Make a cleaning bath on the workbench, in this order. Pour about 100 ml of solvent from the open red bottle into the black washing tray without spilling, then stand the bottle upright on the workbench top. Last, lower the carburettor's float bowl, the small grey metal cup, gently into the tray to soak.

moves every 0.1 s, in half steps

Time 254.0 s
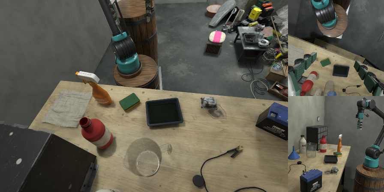C556 R472575395500600500600500499116

R501498502
R499502496
R497506486498502501500
R496514470494504502500
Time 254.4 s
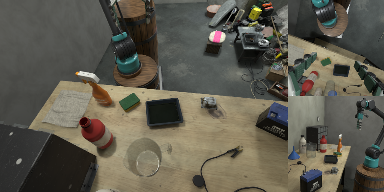C556 R472576392500600499600500498116

R491524450489506504500
R487532433483510506500
R484536419480516509500
R482538413476518511500
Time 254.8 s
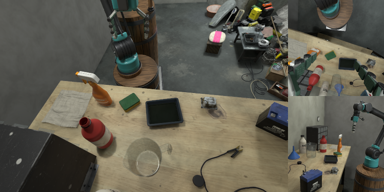C556 R469583379495599489599504491116

R482538413474518509500
R481538416472518510500
R479538416472518512500
R478536419470518513500
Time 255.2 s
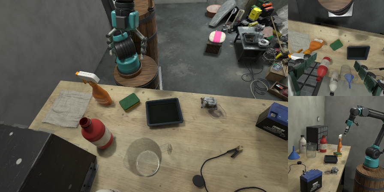C556 R464593358484594470596508474116

R479536423470518511500
R478536427470518511500
R478534427470520511500
R477534430470520511500
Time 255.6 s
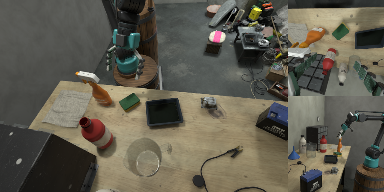C556 R460601342472584454591508459116

R473534431470520513500
R472536433470520513500
R471536436470520511500
R467538437472518510500
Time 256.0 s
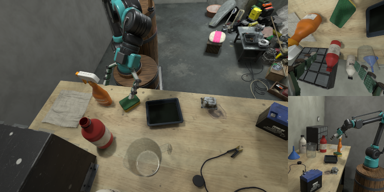C556 R454608330459573444584506446116

R463540439472518512500
R462540441476516511500
R463538449481512507500
R470532462489508504500
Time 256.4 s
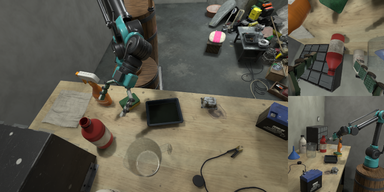C556 R445618316448559438577501436116

R479520476494504502500
R489508487
R495502498
hold
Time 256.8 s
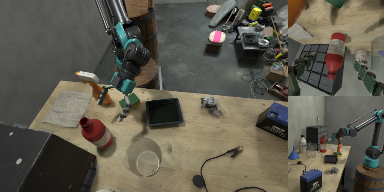C556 R443620313447557438576500435116

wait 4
R503496501
hold
R501496502
hold
hold
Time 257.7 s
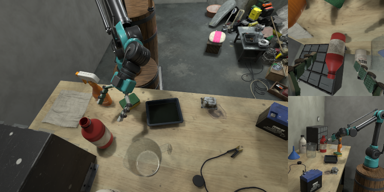C556 R444620313447557438576500435116

R494502494
R487510488
R478522474
R468532465
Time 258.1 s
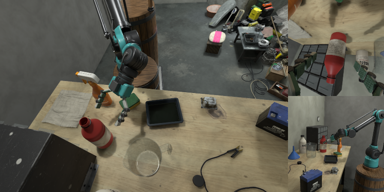C556 R440624309447557438576500435116

R461540455
R455542452
R462536458
R472528470
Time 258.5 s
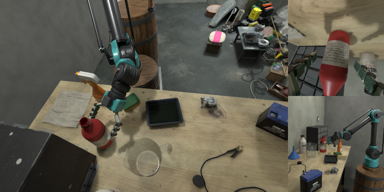C556 R432633299447557438576500435116

R483518481
R487510488
hold
R500500500
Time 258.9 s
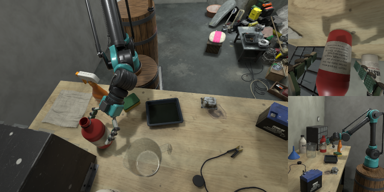C556 R429635297447557438576500435116

R501498502
hold
R501496502500500500460
R501498502500500500460
R501498502500500500460
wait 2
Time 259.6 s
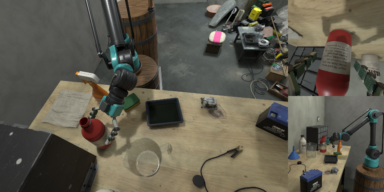C556 R429635297447558438576500435116

hold
hold
R501498502500500500466
hold
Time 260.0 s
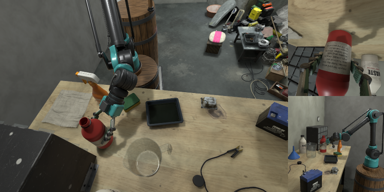C556 R429635297447558438576500435082

hold
R498496501
R500490500
R501482502501500502496
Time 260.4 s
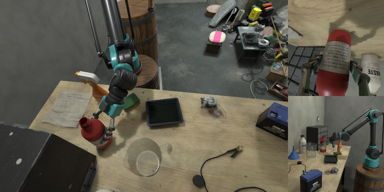C556 R429634296447558438576500435077

R504472505504496505500
R505464507507490508500
R511462513510486511500
R515466518514484514500
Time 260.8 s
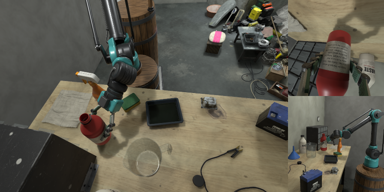C556 R431628298448558438580510441077

R521470522517480517500
R525474527517480517500
R529478534517480517500
R532482537517478519500
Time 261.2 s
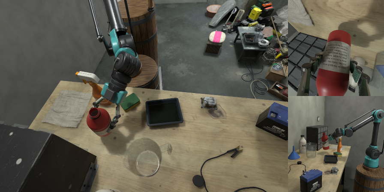C556 R437623305449560438586528457077

R536484540519478519500
R538486542519480517500
R539488545517480517500
R543490550517480517500
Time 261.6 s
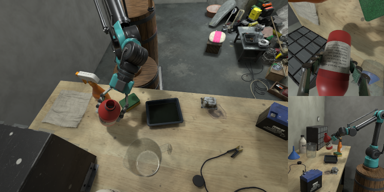C556 R445621314451561438586544475077

R548492553519480517500
R550494557519480517500
R552494558519480517500
R554496562517480517500
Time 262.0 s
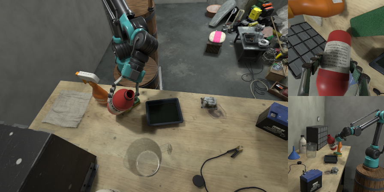C556 R456620326452563439582558495077

R556498561515482514500
R553500560515486512500
R545500550512490509500
R536500540506492506500
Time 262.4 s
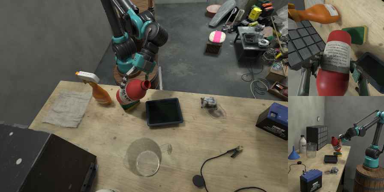C556 R466621338452564440576564508077

R523500528506494504500
R515498518
hold
hold
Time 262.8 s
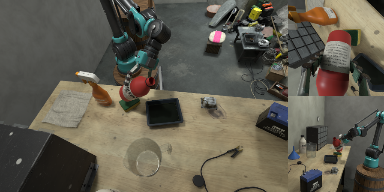C556 R469621341453565441575565511077

hold
hold
R501498502498500501490
hold
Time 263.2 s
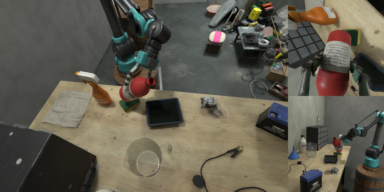C556 R469621341453565440575565511077

R501496502
hold
hold
hold
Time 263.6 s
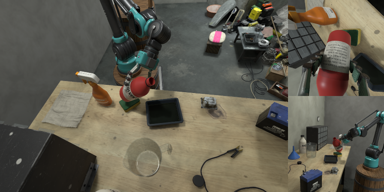C556 R469621341453565440575565511076

hold
R501496502501500502504
hold
hold
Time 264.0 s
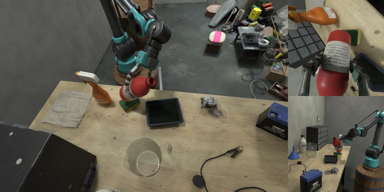C556 R469621341452564440575566511076

R501496502500500500500
R499496503501500502500
R497498503502500506500
R493500505506500511500
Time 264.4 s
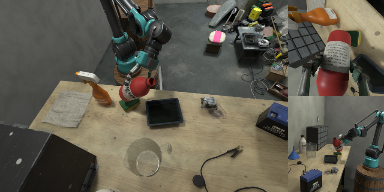C556 R468621341451564441573567512076

R491500505508502516500
R488502508512502521500
R488506508513502525500
R488508508514504529500
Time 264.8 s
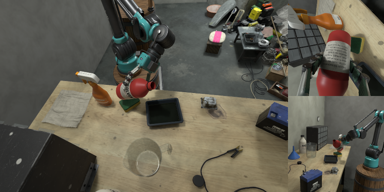C556 R466623343440560447561577517076

R488512508515504531500
R490514508517502530500
R491514505516502528500
R495514504516504528500
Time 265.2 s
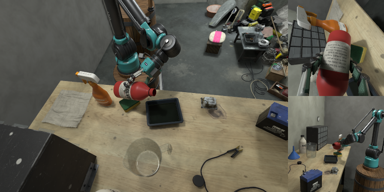C556 R464626344428551454545586525076

R497512503514502529500
R499508503514502527500
R499504503512502523500
R501500502511502519500
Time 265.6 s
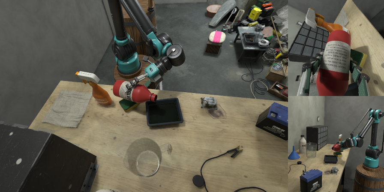C556 R463629344417539460526590534076

R501498502508500516500
R500496500507500513500
R500496500503500509500
R501496502502500506500
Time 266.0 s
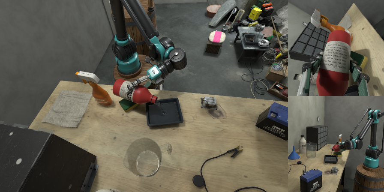C556 R464629344414533462518591538076

hold
hold
R498496501501500502500
hold
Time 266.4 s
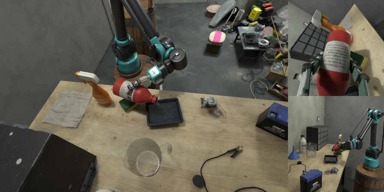C556 R463629344414532462517591539076

hold
R501498502
R501498502501500502500
hold
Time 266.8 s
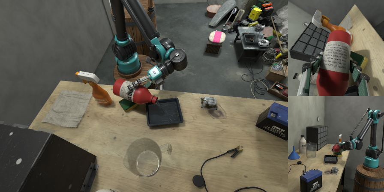C556 R464629344413532462516591539076

hold
hold
R499496503501500502500
hold
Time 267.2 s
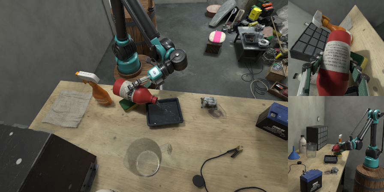C556 R464629344413532462516591539076

R501496502
hold
R500496500501500502500
hold
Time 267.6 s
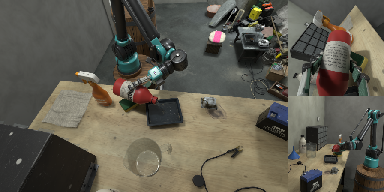C556 R464629344413531462515591540076

hold
R499496503501500502500
hold
R501496502500500500500
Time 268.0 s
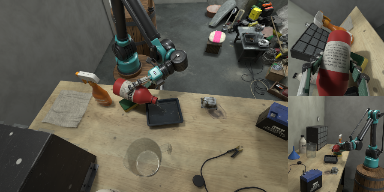C556 R464629344412530462514590540076

R498498501498500494500
R498498501494500489500
R497496503491500482500
R499494503488500477500
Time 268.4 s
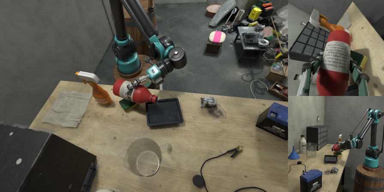C556 R464629344415536461521590537076

R499492503486500471500
R503488501484498467500
R504482499484498466500
R518474490486496467500
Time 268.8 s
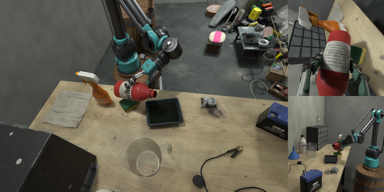C556 R464626343427552456545585526076

R540468475491492467500
R559468464493488468500
R568472457494484470500
R572476451496482470500
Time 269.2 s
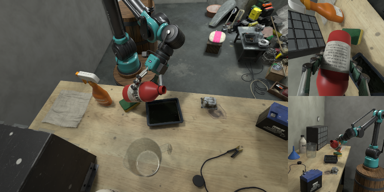C556 R477621335446565447562574528076

R574482451495482468500
R574486451495482468500
R571488449496482470500
R571492449496482470500
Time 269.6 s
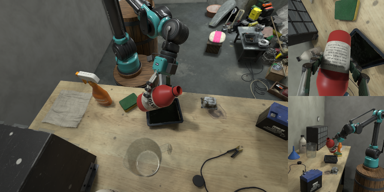C556 R493618324470574440574558534076

R571496449495482468500
R569500450495482468500
R570502452495482468500
R568504453495482468500
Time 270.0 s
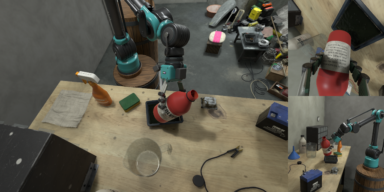C556 R508619314496577436581540543076

R564506454497482467500
R562510455497482467500
R561514457495482468500
R558516460495482468500
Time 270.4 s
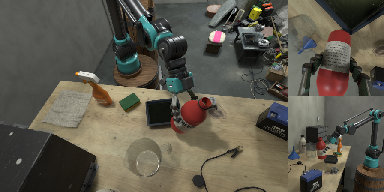C556 R521622305519574435583523551076

R554520462495482468500
R549524464495482468500
R541530471496484472500
R529534479497488480500
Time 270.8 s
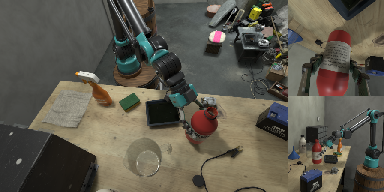C556 R532628297546564438579504561076

R517534488498492488500
R509528495500496494500
R504518499
R500510500
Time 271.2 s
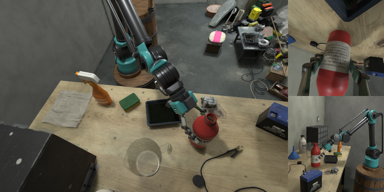C556 R534634295550561439577501563076

R498504501500500500500
R499498503
hold
hold
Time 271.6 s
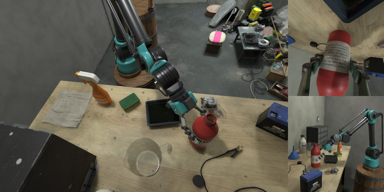C556 R534635295550561439577500563076

hold
hold
hold
hold
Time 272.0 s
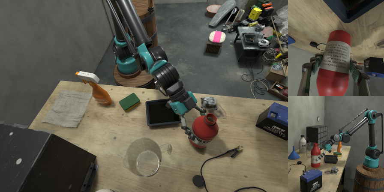C556 R534635295550561439577501563076

hold
hold
hold
R500498500500500500540
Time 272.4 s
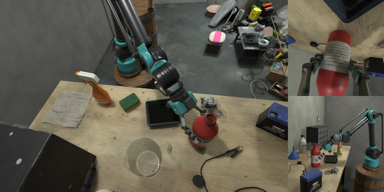C556 R534635295550561439577501563076

hold
hold
hold
R499498503
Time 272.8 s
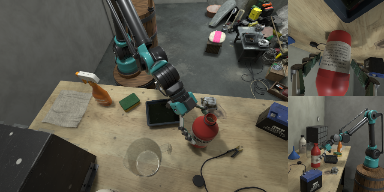C556 R534635295550561439577500563106

hold
hold
hold
R498494505
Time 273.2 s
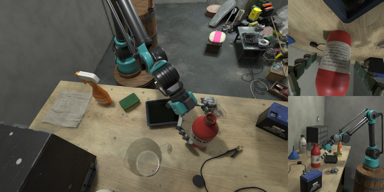C556 R534635295550561439577501563116

R491486512
R485476524
R477460542501498502500
R478448559505494507500
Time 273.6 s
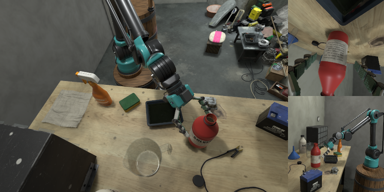C556 R531629302550562440577501564116

R487444570510486516500
R501448574512482521500
R512458570515480524500
R523468564516478526463
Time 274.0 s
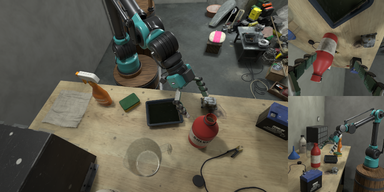C556 R531620315546574451568506573116

R529478558516476526500
R533486552518476526500
R538494546518478526500
R541500543516478528500
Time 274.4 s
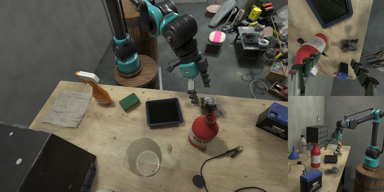C556 R537617327537587467554509584098

R542506540516478528500
R544512533518478526500
R544520529518478526500
R541526526518476526500
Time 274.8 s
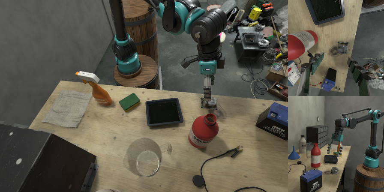C556 R548621335520597485535507593079

R540530522518478526500
R536534517516480526500
R527536512514482523500
R515534507512484517500
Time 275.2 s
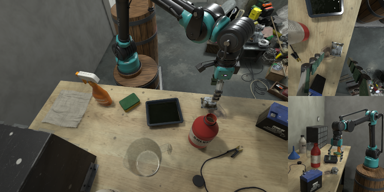C556 R555629338503600498520502598079

R506528504508490510500
R501520504
hold
R498498501500500500500
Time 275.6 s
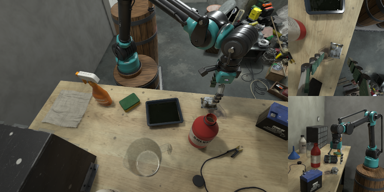C556 R555633339500600500517500599079

hold
hold
hold
hold
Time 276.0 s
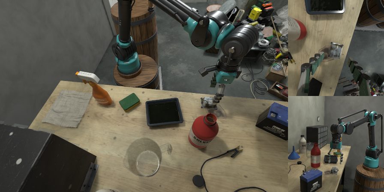C556 R555633338500600500517500599079

R496496501
hold
hold
hold
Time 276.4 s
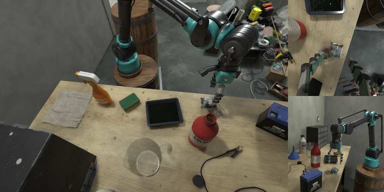C556 R555632338500600500517500599079

hold
hold
hold
hold
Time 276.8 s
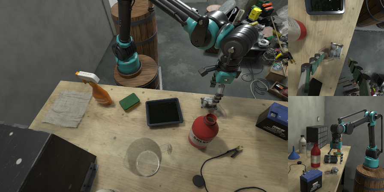C556 R555632338500600500517500599079

R496506501
R496516501
R498532501
R497544499
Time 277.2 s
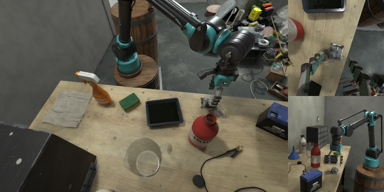C556 R555637338500600500517500599079

R497548499
R498540501
R498528501
R498518501
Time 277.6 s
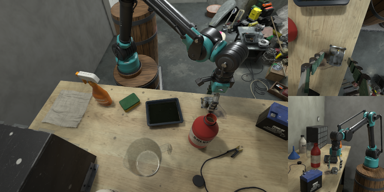C556 R555647338500600500517500599079

R498508501
hold
hold
hold
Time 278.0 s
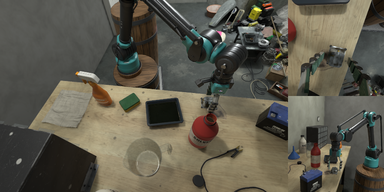C556 R555648338500600500517500599079

hold
R499496503500500500467
hold
hold
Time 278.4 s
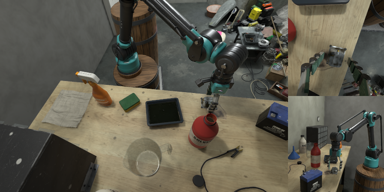C556 R555647338500600500517500599079

hold
hold
hold
hold
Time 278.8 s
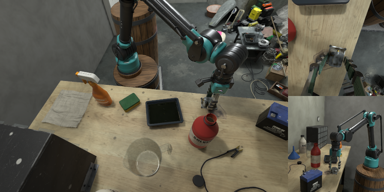C556 R555647338500600500517500599055

hold
R498496501
R496488501
R494474502
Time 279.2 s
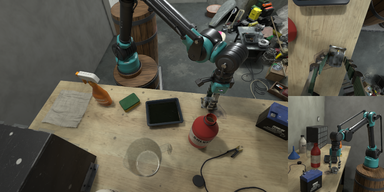C556 R555646338500600500517500599055

R485458501
R471444497500502500500
R451438492
R430438489500502500500
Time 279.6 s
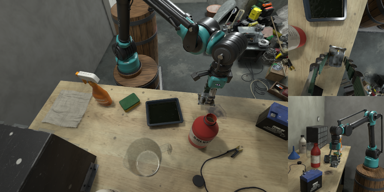C556 R547635336500600500518500598055

R418444489500504500500
R409454488498506501500
R404464485498506501500
R403474483500506500500
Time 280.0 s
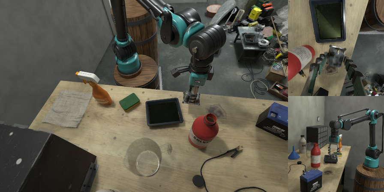C556 R527626333501600500522500598055

R400484482501508502500
R400494482499508503500
R405508483499508503500
R414522484499510503500
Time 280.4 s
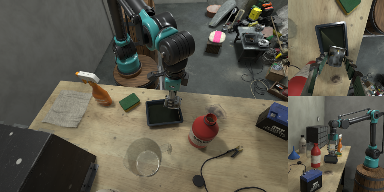C556 R509626329501600500527500596055

R434534487501510502500
R459536491500508500500
R480528497
R494518500
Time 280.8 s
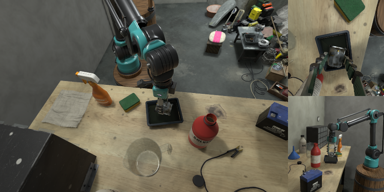C556 R499634327501600500532500595055

R498508501
hold
hold
hold
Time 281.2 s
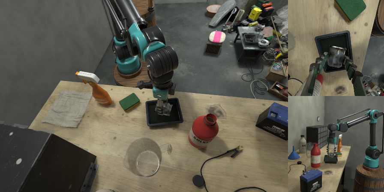C556 R499635327500600500532500595055

hold
hold
R503498503
hold
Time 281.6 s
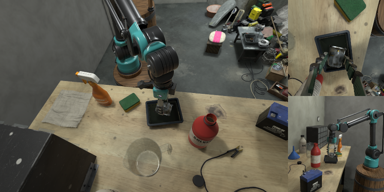C556 R499635327500600500532500595055

hold
hold
R498502501
R498510501
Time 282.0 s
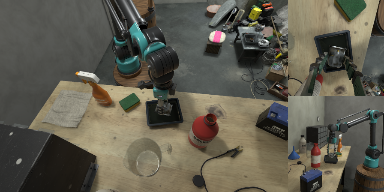C556 R499636327500600500532500595055

R501522502
R501532502
R501532502
R498526501
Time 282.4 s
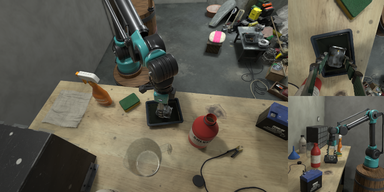C556 R499642327500600500532500595055

R499518503
R499514503
R501510502
R500508500
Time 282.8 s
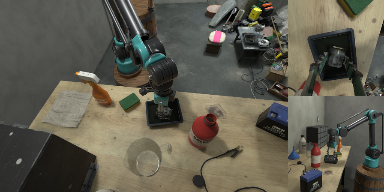C556 R499646327500600500532500595055

R500504500
hold
hold
hold
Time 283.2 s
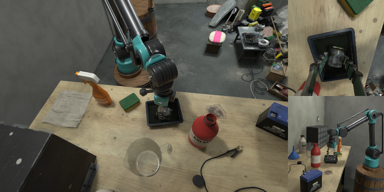C556 R499646327500600500532500595055

hold
hold
hold
R499498503500500500513
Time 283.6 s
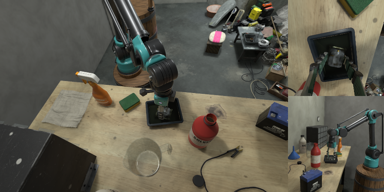C556 R499646327500600500532500595055

hold
hold
hold
hold
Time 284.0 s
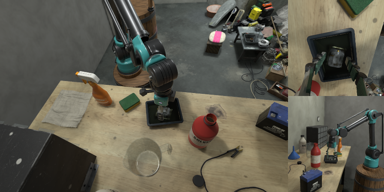C556 R499646327500600500532500595068

hold
R500494500
R500488500
R499476503
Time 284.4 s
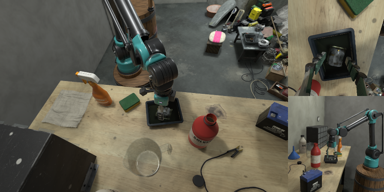C556 R499646327500600500532500595068

R499460503
R499442503
R499428503
R501424502
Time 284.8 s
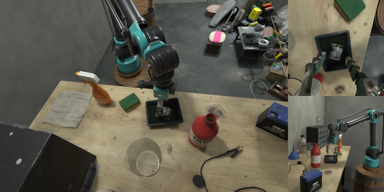C556 R499632327500600500532500595068

R500432500
R498446501
R499462503
R501478502
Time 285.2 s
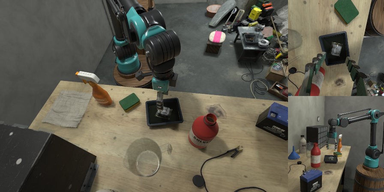C556 R499622327500600500532500595068

R501490502
hold
hold
hold
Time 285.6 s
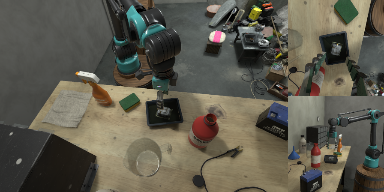C556 R499622327500600500532500595068

hold
hold
hold
hold
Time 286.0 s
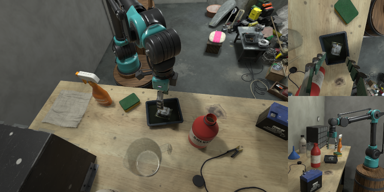C556 R499622327500600500532500595068

hold
hold
hold
hold
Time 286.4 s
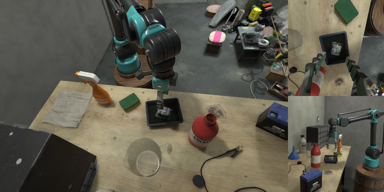C556 R499622327500600500532500595068

hold
hold
hold
hold
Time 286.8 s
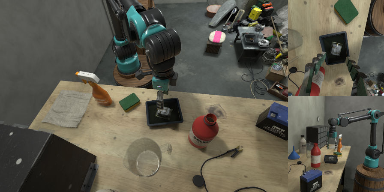C556 R499622327500600500532500595068

done
